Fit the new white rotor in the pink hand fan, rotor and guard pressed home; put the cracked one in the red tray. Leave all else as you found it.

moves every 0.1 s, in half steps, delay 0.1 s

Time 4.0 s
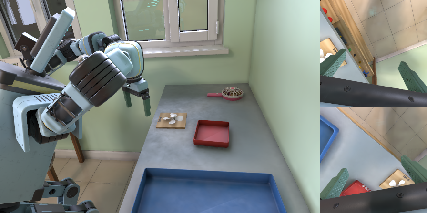C528 R469606442500600499432501573110e461542366 L439606514500600500432500573110e371562549

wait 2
R503498497500502500500
R509498493503506499500
R517496492504510500500
R523496488506514501500
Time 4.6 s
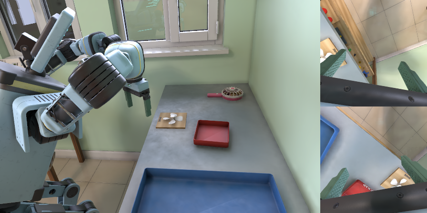C528 R470606441501600501434500575110e461543365 L439606514500600500432500573110e371562549

R527494483506518501500e493514475
R531494479508522501500e490514472
R536494477510526502500
R541496472510528502500
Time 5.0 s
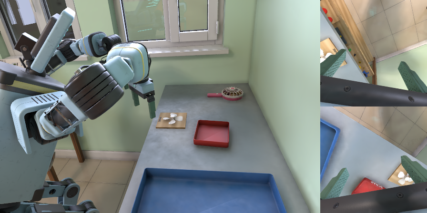C528 R477604437500600507446494584110e460546359 L439606514500600500432500573110e371562549

R542500468510530502500e494534463
R543504466511532505500e493538462
R545508467512534507500e496546463
R545514467513534510500e500554465
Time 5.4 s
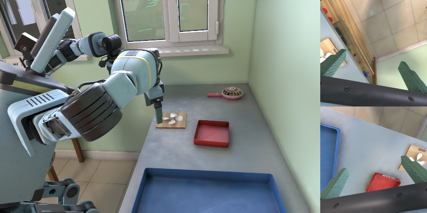C528 R486605430499599515468485594110e459555351 L439607514500600499432500573110e371562549

R542520468515534511500e501562468
R540528474514532513500
R537534479511532514500
R534540487510532517500e511568490
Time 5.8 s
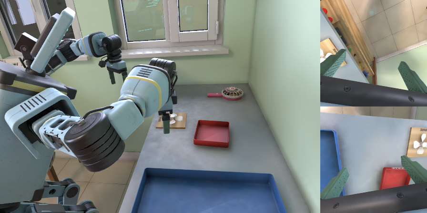C528 R495610424495596527495473596110e460568344 L439606514500600500432500573110e371562549

R531546498511528520500e518576499
R527552508509524519500e521576507
R522552519506522520500e523574517
R518552534505520519500e529570528
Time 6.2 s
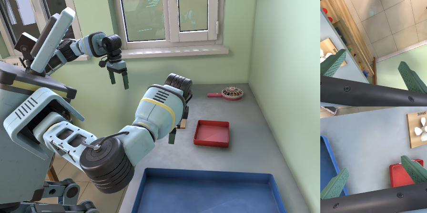C528 R502621424488593536519467592110e463584343 L439607514500600500432500573110e371562549

R514552543502518520500e533560540
R509546554500514520500e535552550
R505544563497510516500e534548556
R502540571494506513500e536536564
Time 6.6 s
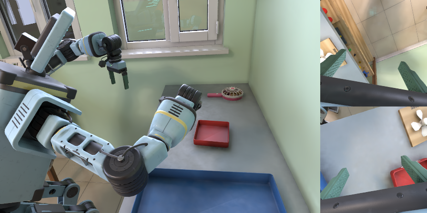C528 R504632435478590539535470589110e470598352 L439606514500600500432500573110e371562549

R498532575493504512500e534526567
R495524576490504509500e532518571
R493518576487502505500e531506575
R493510576487502501500e528498576
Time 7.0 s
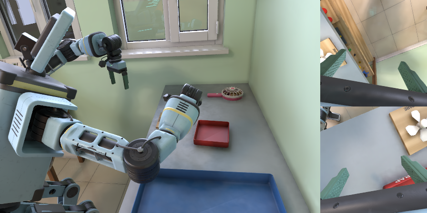C528 R504638452472590533540480589110e478605367 L439606514500600500432500573110e371562549

R492504573486502498500e524490574
R492500568483502495500e522482575
R494494563484502491500e518474569
R498490556485502489500e514466563
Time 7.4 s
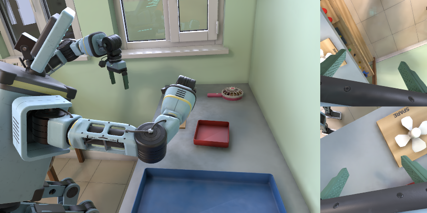C528 R502639467475594522541490591110e484603385 L439607514500600500432500573110e371562549

R498486549483502488500e510466563
R500484544484502487500e506468557
R500482539487502485500e504466552
R503480534489504486500e500466544
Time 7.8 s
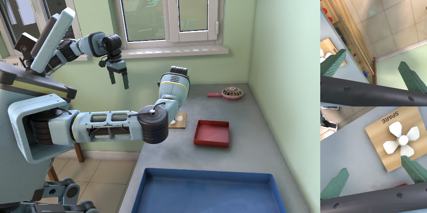C528 R502636478484598511542497591110e486595399 L439607514500600500432500573110e371562548

R505480528490504487500e498470539
R504482521490502487500e497472531
R504484517492502488500e498474525
R504486515494502489500e498478525
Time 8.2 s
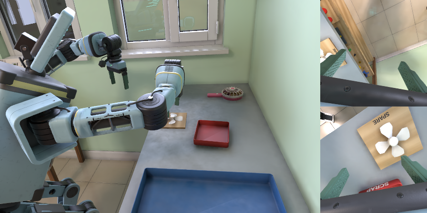C528 R503631484494600503544500590110e486588408 L439606514500600500432500573110e371562548

R503488512495502491500e497484521
R503490508498502495500e498488510
hold
hold
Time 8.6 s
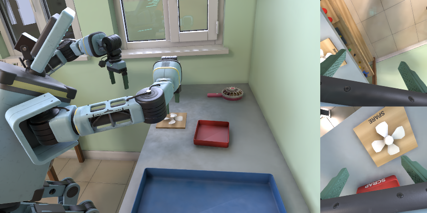C528 R504629486500600500545500589110e485585411 L439606514500600500432500573110e371562549

hold
hold
B501500500
B506501499
B514503497
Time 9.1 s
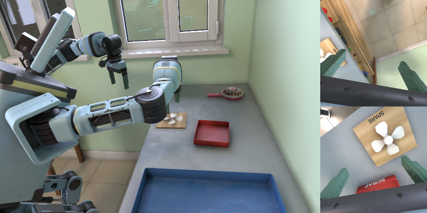C528 R504629486500600500545500589110e485585411 L439606514500600500432500573110e371562549

B523506494
B532507492
B539509491
B546510490
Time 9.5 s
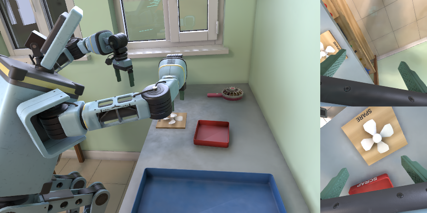C528 R511629493500600501547500588110e490585417 L447606522500600500433500574110e378562556

B552511488
B557512486
B561514486
B564514485
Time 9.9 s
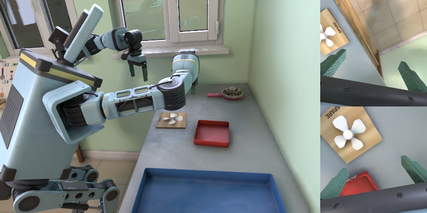C528 R528629506500600501550500586110e503585431 L465606538500600500436500577110e396562574

B566514485
B566514484
B566514484
B564514485
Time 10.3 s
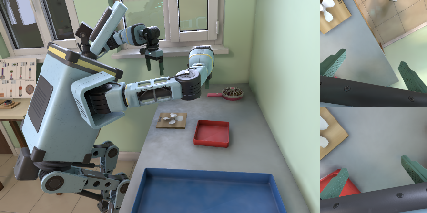C528 R549629522500600500555500584110e520585448 L487607557500600500440500580110e420562596

B561513486
B556512487
B551511488
R498498499 B545510490
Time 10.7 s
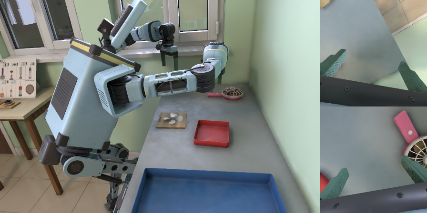C528 R568629535500600500558500581110e536585463 L508607573500600500443500582110e443562615

B538509491
B530507493
B522505495
B514503497
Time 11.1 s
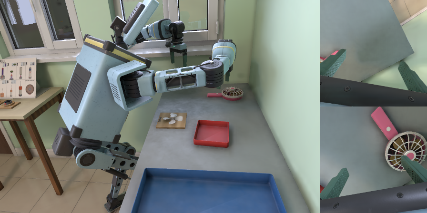C528 R580629543500600500560500580110e547585472 L521607582499600499445500584110e458562627

hold
hold
hold
hold
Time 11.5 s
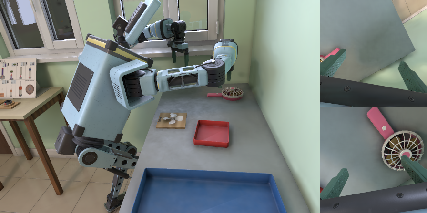C528 R581629544500600500560500580110e550585474 L522606583500600500446500584110e462562629

hold
R521510518500500500460 L515506496500504496460
R540518533500500500460 L532510488502510490460
R551524544500500500460 L547516483505516485460
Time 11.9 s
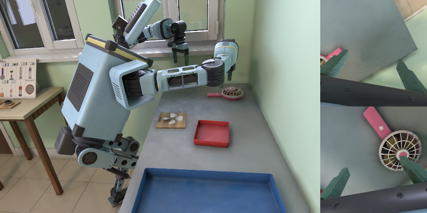C528 R584630547500600501560500580099e550585476 L524607582502600500448501585094e462562629

R559528550500500500462 L556518483504518480500
R555526548 L562520479505520478500
R545522542 L569522476505524478500
R528514525499500497500 L573524473504524476500
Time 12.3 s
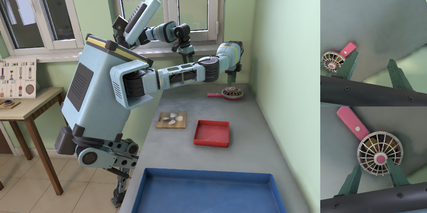C528 R596635557499600500560500580054e548587494 L537611578517599502461504592062e466564624

R511506509 L575524474505524474500
L573524473505524474500
L574522471505524474500
L576522472505524474500
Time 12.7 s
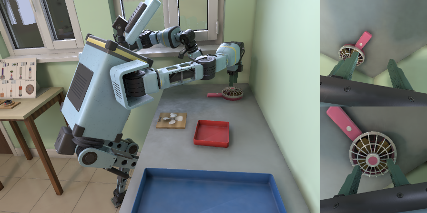C528 R598637559500600500560500580054e546587502 L552616573533594501478506597062e471569617

L574522471505524474500
L573522473505526474500
L573522473505526474500
L566530474504524476500
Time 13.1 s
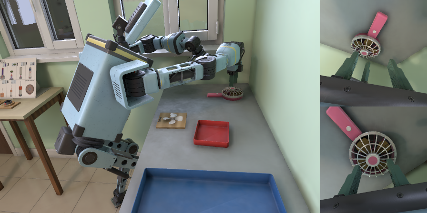C528 R598637559500600500560500580054e546587502 L570622566552585496500504600062e476576610

L556536476504522476500
L539556485504514482500e508556486
L519580491501506492500
L506584496
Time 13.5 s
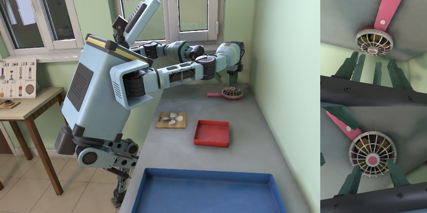C528 R598637559500600500560500580054e546587502 L580632562563578491514500599062e479585604

L498566499
L496540500
hold
hold
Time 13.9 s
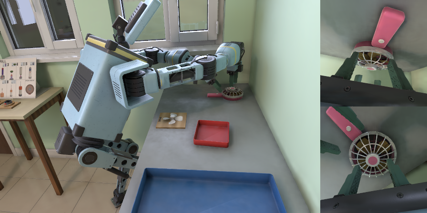C528 R598637559500600500560500580054e546587502 L580645562563577491515500599062e479594604

hold
hold
R500496500 L499522508500504500500
R498494499 L496544514500508500500
L495550511
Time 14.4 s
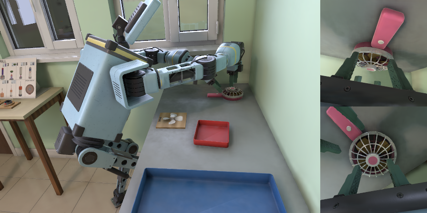C528 R598636559500600500560500580054e546587502 L580646562563577490516500599062e478595604

L497542503
L498524499
hold
hold
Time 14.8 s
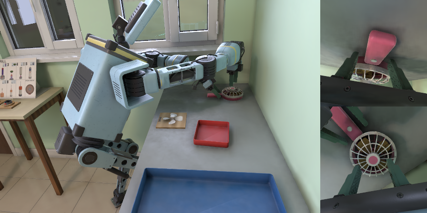C528 R598636559500600500560500580054e546587502 L579655563563577489518500598062e478600605

L500500500500500500460
L500500500500500500460
L500500500500500500460
L500500500500500500460
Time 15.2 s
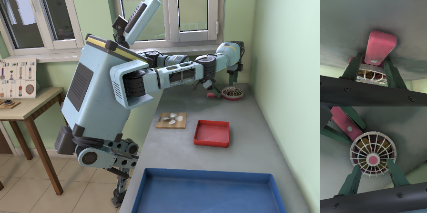C528 R598636559500600500560500580054e546587502 L579655563563577489518500598039e478600605

L500500500500500500466
hold
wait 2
R500520500 L500506500
R500538500 L500512500
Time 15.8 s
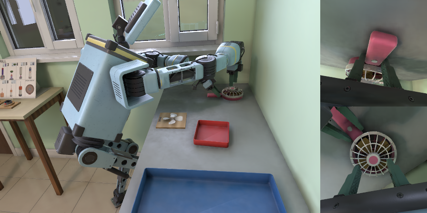C528 R598636559500600500560500580054e546587502 L579655563563577488518500598033e478600605

R500542500 L500518500
R502534501 L500524500
R502522501 L500526500
hold
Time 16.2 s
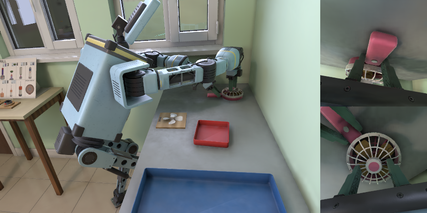C528 R598644559500600500560500580054e546591501 L579655563563576488518500598033e478600605

hold
R503502499500500500460
R503502499500500500460
R504502502500500500460
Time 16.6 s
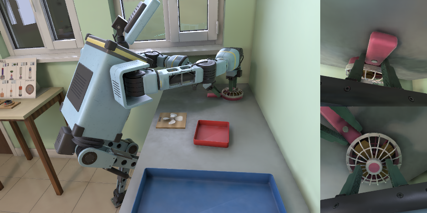C528 R598645559500600500560500580042e547592501 L579655563564576488518500598033e478600605

R504502502500500500465
R502502501
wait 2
R502492501
R502482501
R502470501
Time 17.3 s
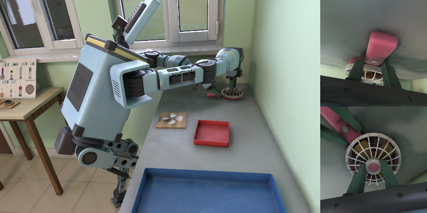C528 R598645559501600500560500580032e547592501 L579655563564576488518500598033e478600606

R502470501e500476504
R502470501
R503468499
R503480499
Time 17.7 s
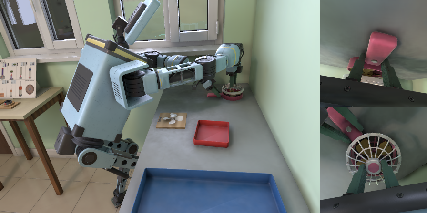C528 R598637559501600500560500580032e547587501 L579655563564576488518500598033e478600606

hold
R504502502
hold
R502502496
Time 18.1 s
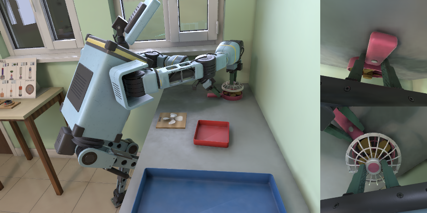C528 R598635559501600500560500580032e546586501 L579655563564576488518500598033e478600606

R495502476
R489502451
R480502426501500503500
R474502410
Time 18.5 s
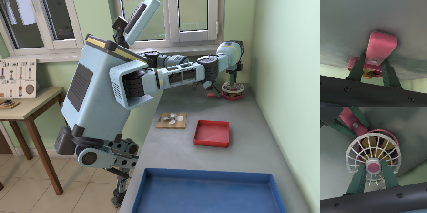C528 R596634553501600500560499580032e549586492 L579655563564576488518500598033e478600606

R471502402
R470504399e494500388
R471514402e487502396
R475528413e480510406
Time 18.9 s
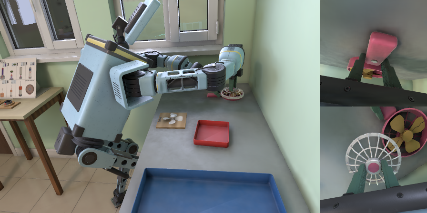C528 R589635532501600501560499580032e549588467 L579655563564576488518500598033e478600606

R485550445
R494568478
R502558496
R503536499
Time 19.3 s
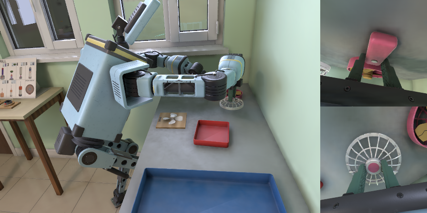C528 R585644520500600500560500580032e546591453 L579655563564576488518500598033e478600606

R502518501
hold
hold
hold
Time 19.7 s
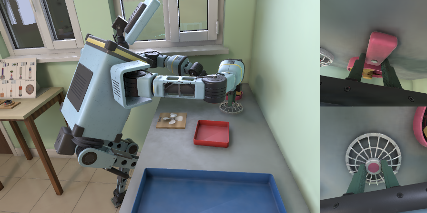C528 R585649520500600500560500580032e546593453 L579655563564576488518500598033e478600606

hold
R504504500
R506504501
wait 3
R502504501500500500518
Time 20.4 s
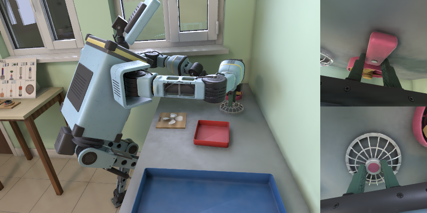C528 R586649520500600500560500580032e546593453 L579655563564576488518500598033e478600606

hold
hold
hold
R504486502
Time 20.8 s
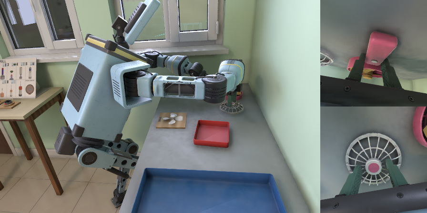C528 R586649520500600500560500580050e546594453 L579655563564576488518500598033e478600606

R505460504
R512452527500500500494
R524466565
R532484592e521486601
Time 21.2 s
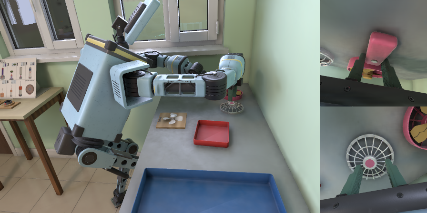C528 R587641524500600501560499580044e547591456 L579655563564576488518500598033e478600606

R535496600e516488614
R537502601e505496618
R536504598e498496626
R532506586
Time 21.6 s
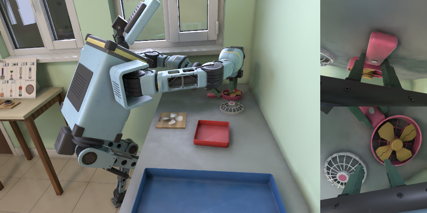C528 R594640546500600500560500580044e550589480 L579655563564576488518500598033e478600606

R526504566
R517504542
R510504517
hold
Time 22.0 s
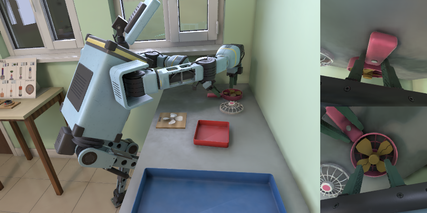C528 R598640558500600500560500580044e547589501 L579655563564576488518500598033e478600606

hold
hold
R501522503
R501540503
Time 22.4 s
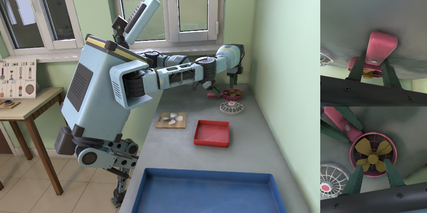C528 R598640558500600500560499580044e547589501 L579655563564576488518500598033e478600606

R501544503
R502536501
R502522501
hold
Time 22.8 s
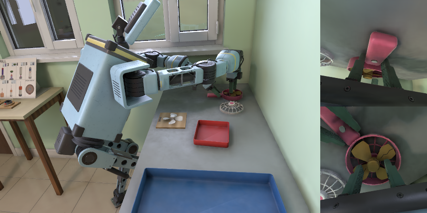C528 R598648559500600500560500580044e547593501 L579655563564576488518500598033e478600606

hold
R504502502499500502460
R504502502499500502460
R502502501500500500460
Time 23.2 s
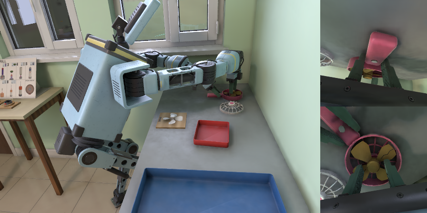C528 R598649559500600500560500580036e546593502 L579655563564576488518500598033e478600606

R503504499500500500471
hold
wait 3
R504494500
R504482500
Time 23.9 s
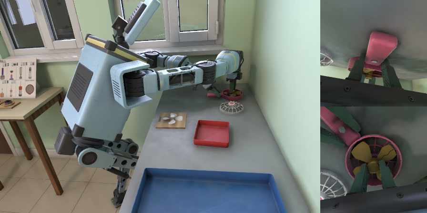C528 R598649559500600500560500580024e546593502 L579655563564576488518500598033e478600606

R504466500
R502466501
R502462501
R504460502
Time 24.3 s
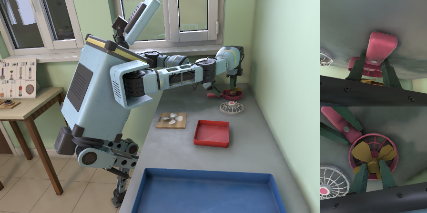C528 R598641559500600500560500580025e546591502 L579655563564576488518500598033e478600606

R502476501
hold
hold
hold
hold
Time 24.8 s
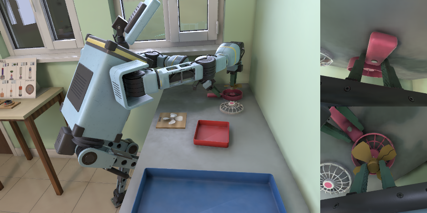C528 R598637559500600500560500580024e546588502 L579655563564576488518500598033e478600606

R498502475e511494461 L499512502
R492502448 L499502502500500504529
R489500421 L499500502
R481500402
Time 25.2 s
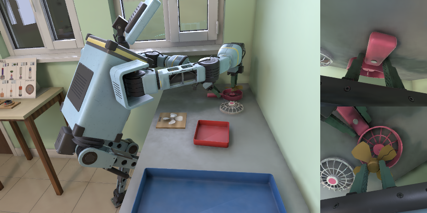C528 R597637551500600500560500580024e548587493 L579655564563577488518500598047e478600606

R480500395 L498498499
R481500402
R487500440 Le500510500
Le498520499
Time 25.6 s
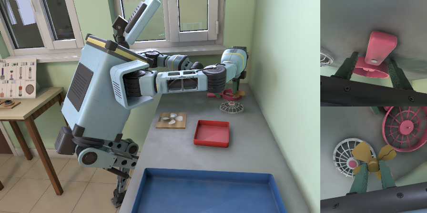C528 R593637530500600501560499580024e549589468 L579655563563577489518500598062e478600606

Le498522499
R494500478e494494473 L502486501
R481500433e487494431 L504462495
R467498405 L505432489
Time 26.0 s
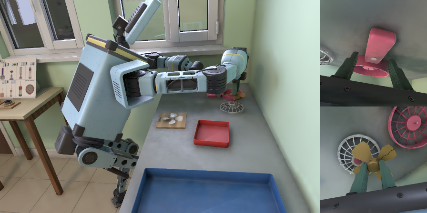C528 R592637525500600500560500580024e549589464 L580653564563577488518500598062e477602606

R458500401500500500500 L506412487
R451500407 L505398489
R445500411 L504396491e503462488
R440500413 L495408496499496502482e501472494
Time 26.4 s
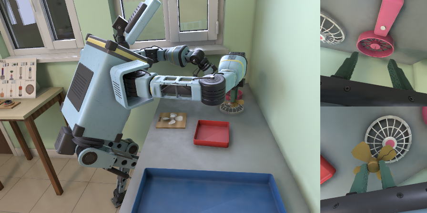C528 R582637504500600500560500580024e542589441 L581632561563577489518500598062e479593605

R435500415 L481432505497486507500e499470502
R431500418 L470450513493478510500
R430500419 L464470517492472514500
R430500419 L462482518493470516500
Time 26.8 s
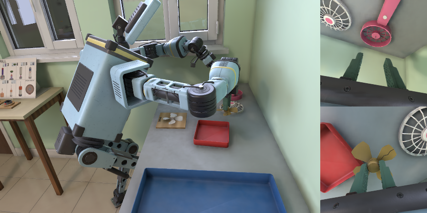C528 R568637485500600500560499580024e529589422 L576618562559580493506504600044e478586605

R433500418 L457488518493468516500
R435506419 L454490521491468516500
R437518424e410504446 L453492523491468516500
R450540443498500499500e429510462 L453490523491468516500
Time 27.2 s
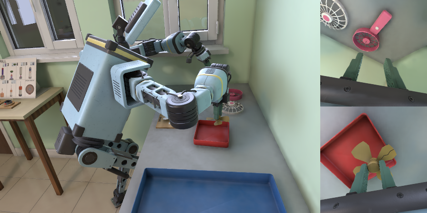C528 R553638467500600500560500580024e510589406 L566615567550587501481510598044e477582609

R476562470 L454490521491468516500
R495564491 L454490521492468518500
R501548498 L454492521492470518500
R502526501 L452490520491470516500
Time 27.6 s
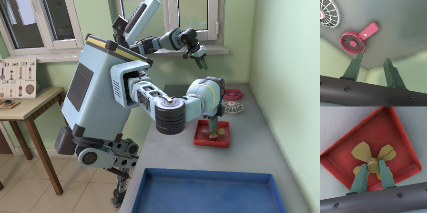C528 R548650462500600500560500580024e500590401 L556613572538592506456512589044e475580613

L450488520491468516500
L452488520491468516500
R500500500 L453490519493468516500
L453490519492468518500
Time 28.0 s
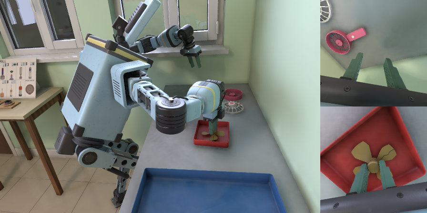C528 R548652462500600500560500580024e500590401 L545610576525597507434512574044e473578617

Re500502500 L451488518490470518500e484476521
L451488518491470516500e476462529
L451488518491468516500e475456526
L453490517491470516500e479468523
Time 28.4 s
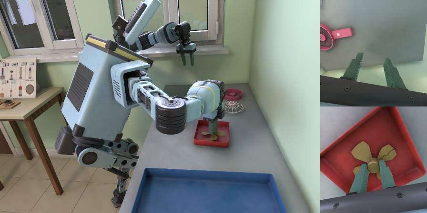C528 R548652462500600500560500580024e500590401 L534608580512599505417507556044e470573623

L458490517493472516500e480476520
L466492513494478513500e482476516
L479494508497486507500e486484511
L489496504498492504500e493492506
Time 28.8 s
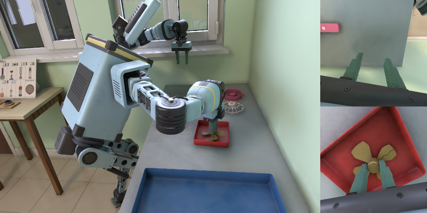C528 R548652462500600500560500580024e500590401 L525606583501600501408501538044e465567627

Le497498503
hold
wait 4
R498498499
hold
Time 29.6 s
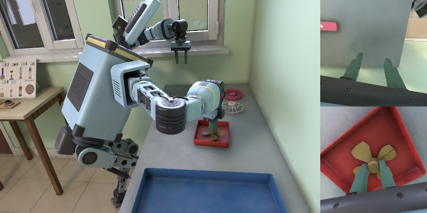C528 R548652462500600500560500580024e500590401 L525605583500600500407500536044e464566628

hold
hold
R500500500500500500518
hold
hold
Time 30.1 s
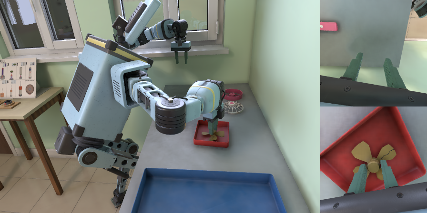C528 R548652461500600500560500580037e500590401 L525605583500600500407500536044e464566628

hold
R500488500
R500466500
R500444500
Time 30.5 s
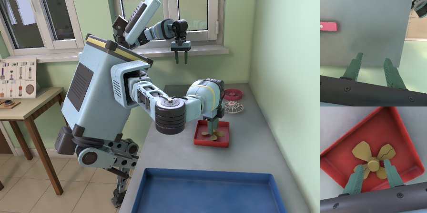C528 R548650462500600500560500580042e500590401 L525605583500600500407500536044e464566628

R500426500
R498426499
R498442499
R500464500
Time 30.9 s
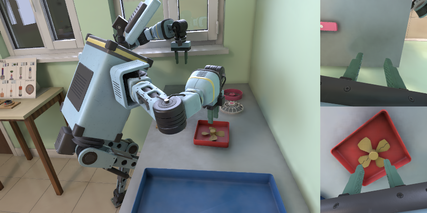C528 R547635461501600500560500580042e500589401 L525605583500600500407500536044e464566628

hold
hold
R500500500
hold
B499500498
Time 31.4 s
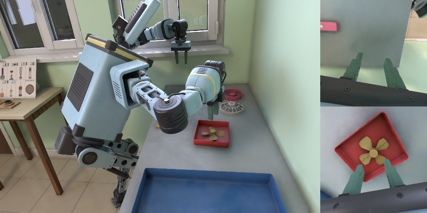C528 R548632461500600500560500580042e501589401 L525605583500600500407500536044e464566628

B499499491
B498499481
B497499471
B497499462
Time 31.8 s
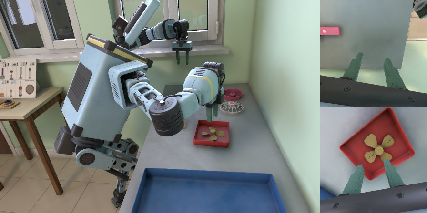C528 R545632456500600500563500577042e497589398 L527605578500600500408500540044e467566626

B496498454
B495498446
B495497439
B495497433
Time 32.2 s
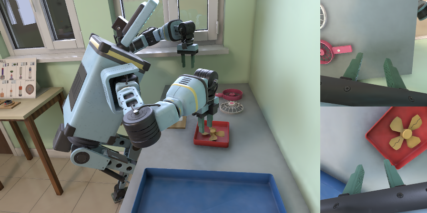C528 R533632435500600500574500567042e478589387 L533605559500600500415500553044e480566616

B494497429
B493497425
B493497422
B493498421
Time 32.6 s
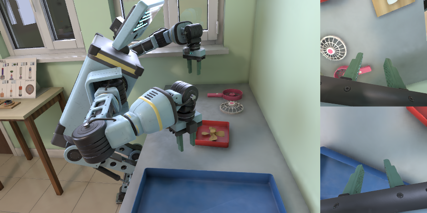C528 R509632408500600500587500548042e446589373 L537605529500600500430500571044e498566597

B493498422
B494497423
B494497426
B494497429
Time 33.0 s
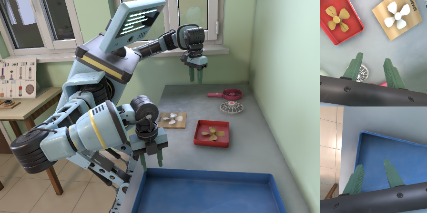C528 R478632386500600500597500526042e408589368 L534605496500600500449500586044e513566572

B494497434
B495498440
B496498447
B496498455
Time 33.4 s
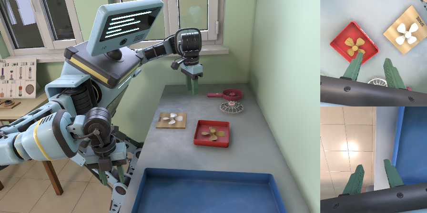C528 R448632374500600500600500506042e375589370 L526605471500600500467500594044e520566548

B497498464
B498499473
B499500483
B499500492
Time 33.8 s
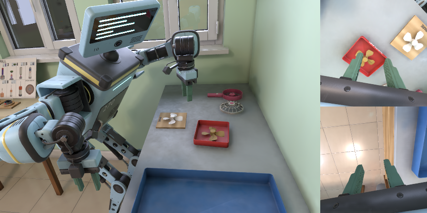C528 R433632370500600500600500496042e358589374 L519605458500600500477500597044e522566534

hold
hold
hold
L494516519
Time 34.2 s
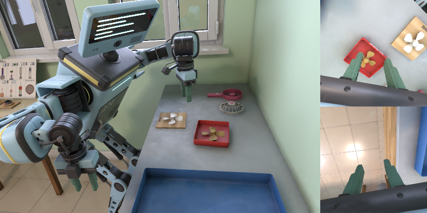C528 R432632370500600500600500495042e355589375 L519605458500600500477500597044e522566533

L487534540
L481550559
L476562570500498500500
L473566578
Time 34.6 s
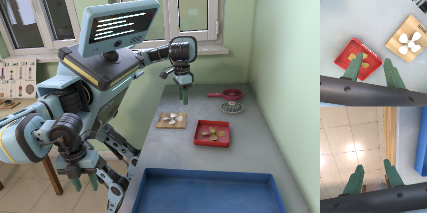C528 R432632370500600500600500495042e355589375 L515614468501600500477500597044e525570541

L473566578
L475568578
L473568578
L473566578499498502500e505532570
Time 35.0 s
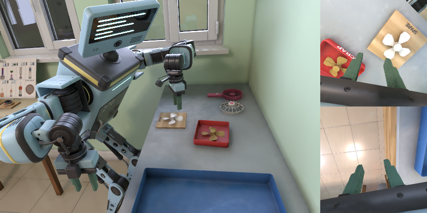C528 R432632370500600500600500495042e355589375 L509629485501600500476500597044e530578557

L475562572e501524568
L480548557e498520549
L486532537e498520530
L494516519
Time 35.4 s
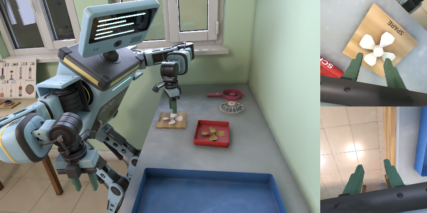C528 R432631370500600500600500495042e355589375 L504641499500600500476500597044e530584571

hold
hold
L501500498
hold
hold
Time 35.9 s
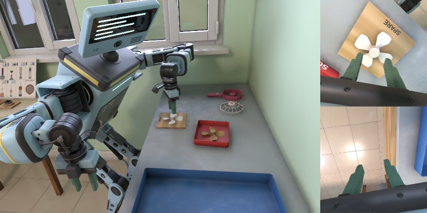C528 R432632370500600500600500495042e355589375 L504642501500600500476500597044e530585573

L499520502
L497540501
L499544502
L500536500
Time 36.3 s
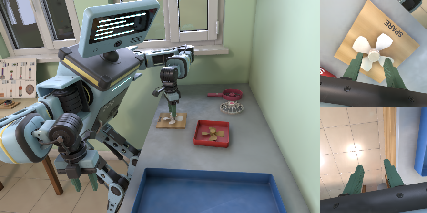C528 R432632370500600500600500495042e355589375 L503648501500600500476500597044e530588573

L500520500
hold
hold
L500500500500498500460
L500500500500498500460
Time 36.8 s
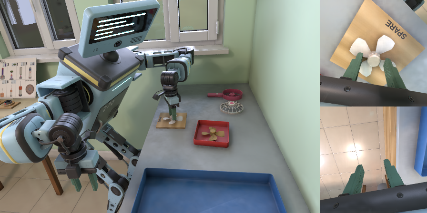C528 R432632370500600500600500495042e355589375 L503652501500600500476500597044e530591573

L500500500500500500460
L500500500500500500471
hold
hold
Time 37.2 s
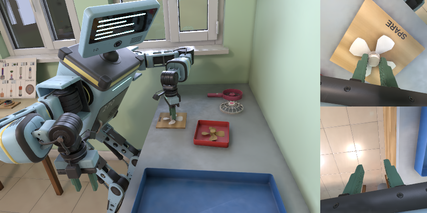C528 R432632370500600500600500495042e355589375 L503652501500600500475500597024e530591573

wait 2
L500474500
L504446502
L525436509e496458520
L549442517
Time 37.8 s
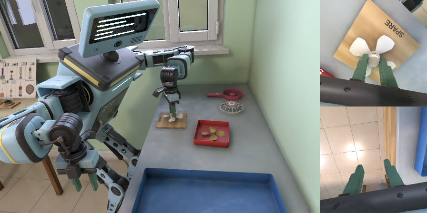C528 R432632370500600500600500495042e356589375 L504646501500600500475500597024e530588573

L573464523
L590488528
L597498532
L597500532501500498500
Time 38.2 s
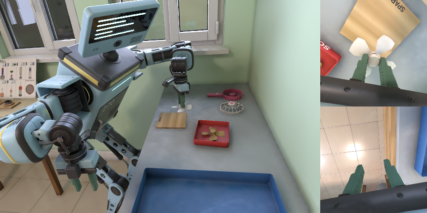C528 R432632370500600500600500495042e355589375 L519638506499600500475500597024e528584583

L597500533
L596500535
L594500539e492496523
L592500544
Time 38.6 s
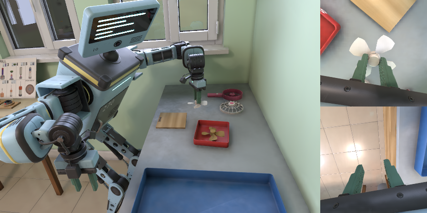C528 R432632370500600500600500495042e355589375 L540638514500600500475500597024e526586589

L588500549
L586500553
L583500556
L580500561
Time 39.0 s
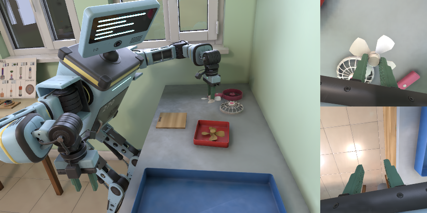C528 R432632370500600500600500495042e355589375 L560638525500600500475500597024e525586593

L578502567
L575502568
L573502569
L572500571e502494495
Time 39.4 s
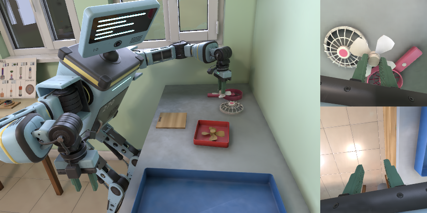C528 R432632370500600500600500495042e355589375 L578638539500600500475500597024e524587595

L572500571
L569502567
L552512551
L534518532
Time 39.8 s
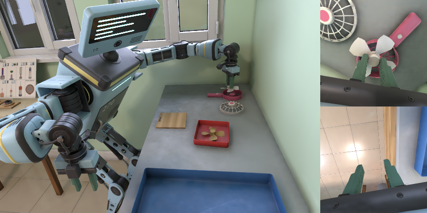C528 R432632370500600500600500495042e355589375 L593639555500600500475500597024e525586592

L518512514
hold
hold
L500500500
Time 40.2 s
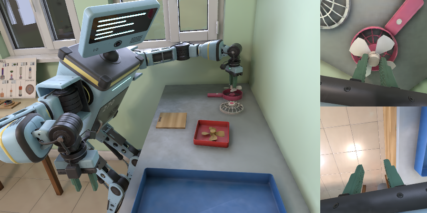C528 R432632370500600500600500495042e355589375 L598641560501600500475500597024e526588589

L500502500
L500516500499500502500
L501530503
L501530503
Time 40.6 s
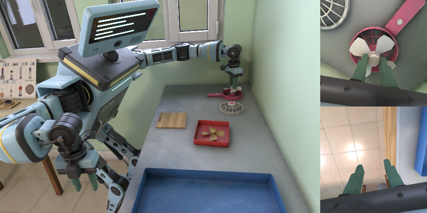C528 R432632370500600500600500495042e355589375 L598643560500600500475500597024e527588589

L500522500
L500518500
L500516500
L500520500
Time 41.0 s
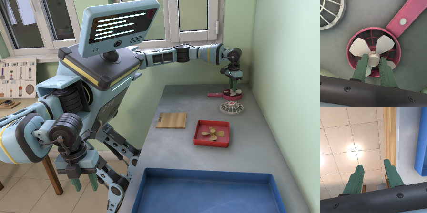C528 R432632370500600500600500495042e355589375 L598648560500600500475500597024e527591589

L500522500
L500528500
L500536500
L500538500
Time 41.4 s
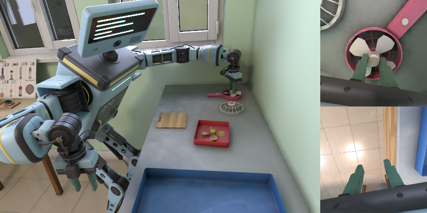C528 R431632370500600500600500495042e355589375 L598650560501600500475500597024e527592589

hold
hold
L500526500
L500514500
L500504500
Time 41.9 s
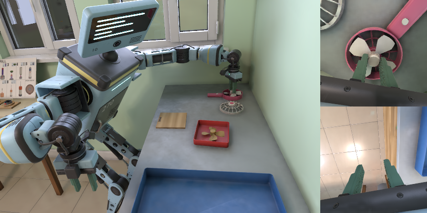C528 R431632370500600500600500495042e355589375 L598650560501600500475500597024e527592589

L500494500
hold
hold
L498496499
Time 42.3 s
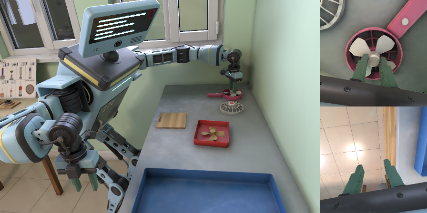C528 R432632370500600500600500495042e355589375 L598649560500600500475500597024e527591589

hold
hold
L500502500
L500504500500500500522
hold
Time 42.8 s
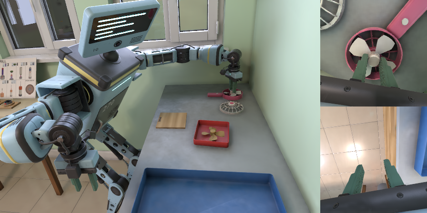C528 R432632370500600500600500495042e355589375 L598650560500600500475500597025e527591589

hold
hold
L500498500
L500478500
L499456497500500500508
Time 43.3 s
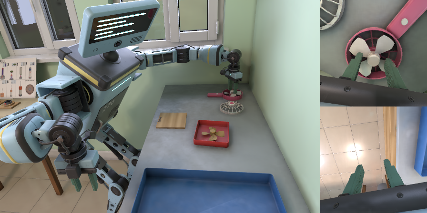C528 R432632370500600500600500495042e355589375 L598649560500600500475500597046e527591589

L493444477
L483446453
L478466431502502501500
L474490419
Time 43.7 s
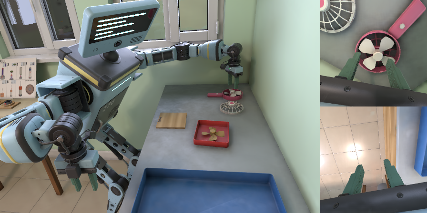C528 R432632370500600500600500495042e355589375 L596639555500600500475500597054e527587588

L471502411e506494472
L470506413
L471510416
L474516419
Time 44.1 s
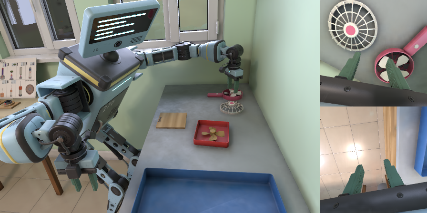C528 R432632370500600500600500495042e356589375 L590638536500600501475499597054e529586582

L480518435
L485516454
L493510477
hold
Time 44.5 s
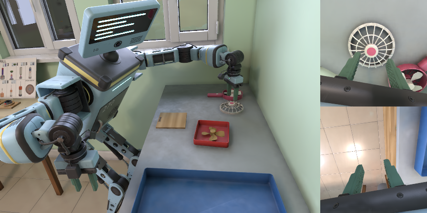C528 R432632370500600500600500495042e356589375 L586641522500600501475499597054e530587574

hold
hold
hold
L502518501
L502538501
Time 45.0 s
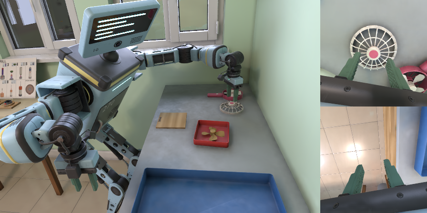C528 R432632370500600500600500495042e356589375 L586642521500600500476500597054e530587574

L502542501
L502534501
L500520500
hold
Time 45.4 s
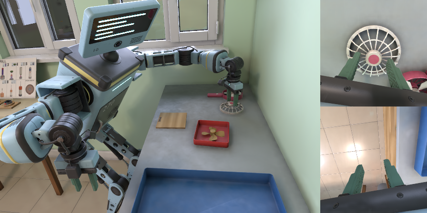C528 R432632370500600500600500495042e356589375 L586650521500600500476500597054e530591574

hold
L500500500500500500460
L500500500500500500460
L500500500500500500460
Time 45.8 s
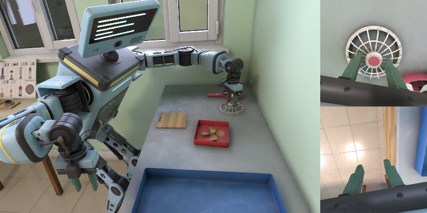C528 R432632370500600500600500495042e355589375 L586650521500600500476500597040e530592574

L500500500500500500467
hold
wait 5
L499476502
L500452504
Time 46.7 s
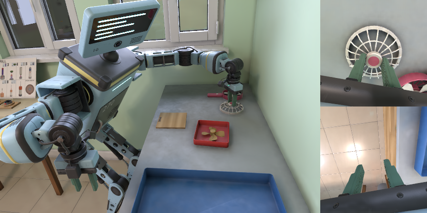C528 R432632370500600500600500495042e356589375 L586650521500600501476499597032e530592574

L506434516
L511434535
L519456561
L525484583
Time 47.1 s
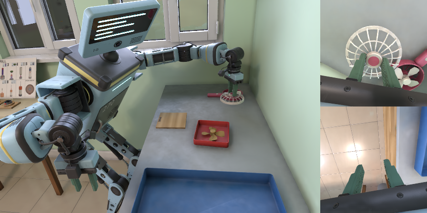C528 R432632370500600500600500495042e356589375 L588636526500600500476500597032e530586576

L528498591
L528500591
L528500591e490494533
L528502586
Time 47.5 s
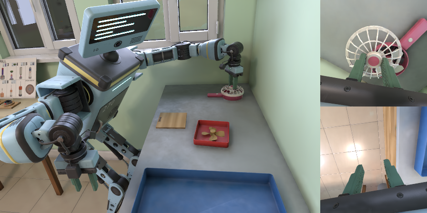C528 R432632370500600500600500495042e355589375 L593636547500600500476500597032e528586585

L522506569
L513512545
L507506523
hold
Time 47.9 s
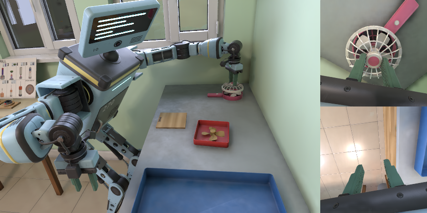C528 R432632370500600500600500495042e355589375 L597637559500600500476500597032e526586589

L500500500
hold
L500504500
L500516500
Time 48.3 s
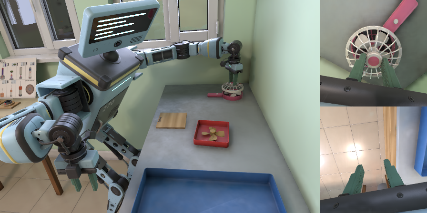C528 R432632370500600500600500495042e355589375 L598637560500600501476499597032e526586589

L501530498
L501530498498498499500
L501522498
L500516500
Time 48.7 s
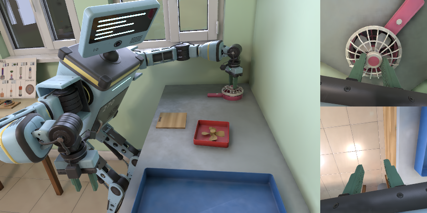C528 R432632370500600500600500495042e355589375 L598643560500600500475500597032e526588589

L500516500
L500520500
L500522500
L500528500
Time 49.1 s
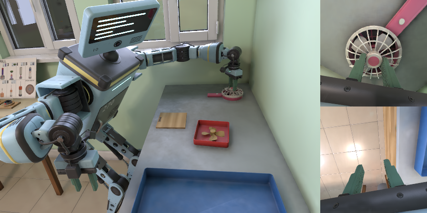C528 R432632370500600500600500495042e355589375 L598646560500600500475500597032e526590589

L500538500
L500538500
hold
hold
L499526502
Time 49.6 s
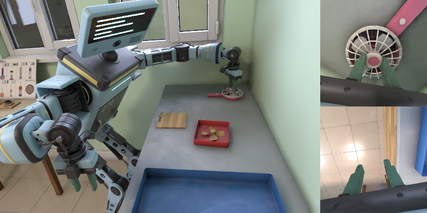C528 R431632370500600500600500495042e355589375 L598646560501600500475500597032e527590589

L499516502
L500504500
L500496500
L500494500
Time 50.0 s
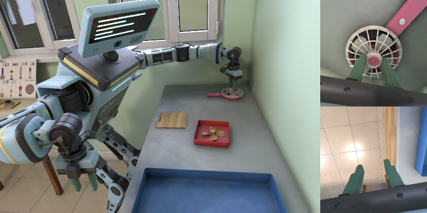C528 R432632370500600500600500495042e355589375 L598646560501600500475500597032e526590590

hold
hold
hold
L500500500
L500504500501500503530
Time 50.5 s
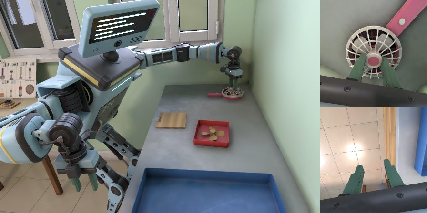C528 R432632370500600500600500495042e355589375 L598645560501600500475500597032e526590590

hold
L498500499500500500500
hold
hold
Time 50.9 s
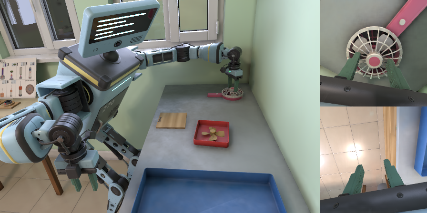C528 R432632370500600500600500495042e355589375 L598646560500600500475500597062e527590589

hold
L500498500
L500480500
L500458500
L494436493
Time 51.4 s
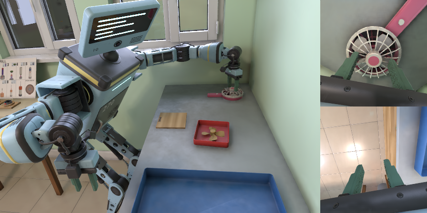C528 R432632370500600500600500495042e355589375 L598644560500600500475500597062e526589589

L488426484
L475432467
L465448454
L468466458
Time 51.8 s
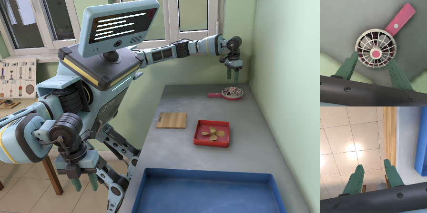C528 R432632370500600500600500495042e355589375 L595629556500600500475500597062e526583590

L477478468
L488490484
hold
hold
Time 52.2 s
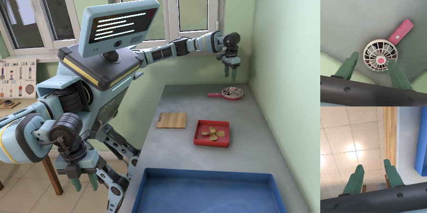C528 R432632370500600500600500495042e355589375 L590624549500600500475500597062e526581590

L500500500
hold
hold
hold
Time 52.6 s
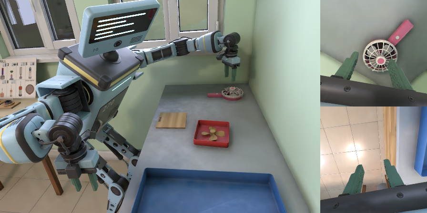C528 R432632370500600500600500495042e355589375 L590624549500600500475500597062e526581590

hold
hold
hold
hold
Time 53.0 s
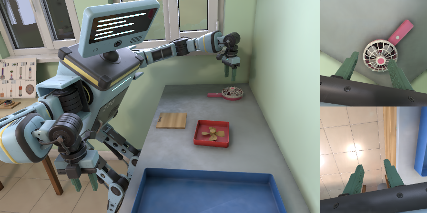C528 R432632370500600500600500495042e355589375 L590624549500600500475500597062e526581590

done
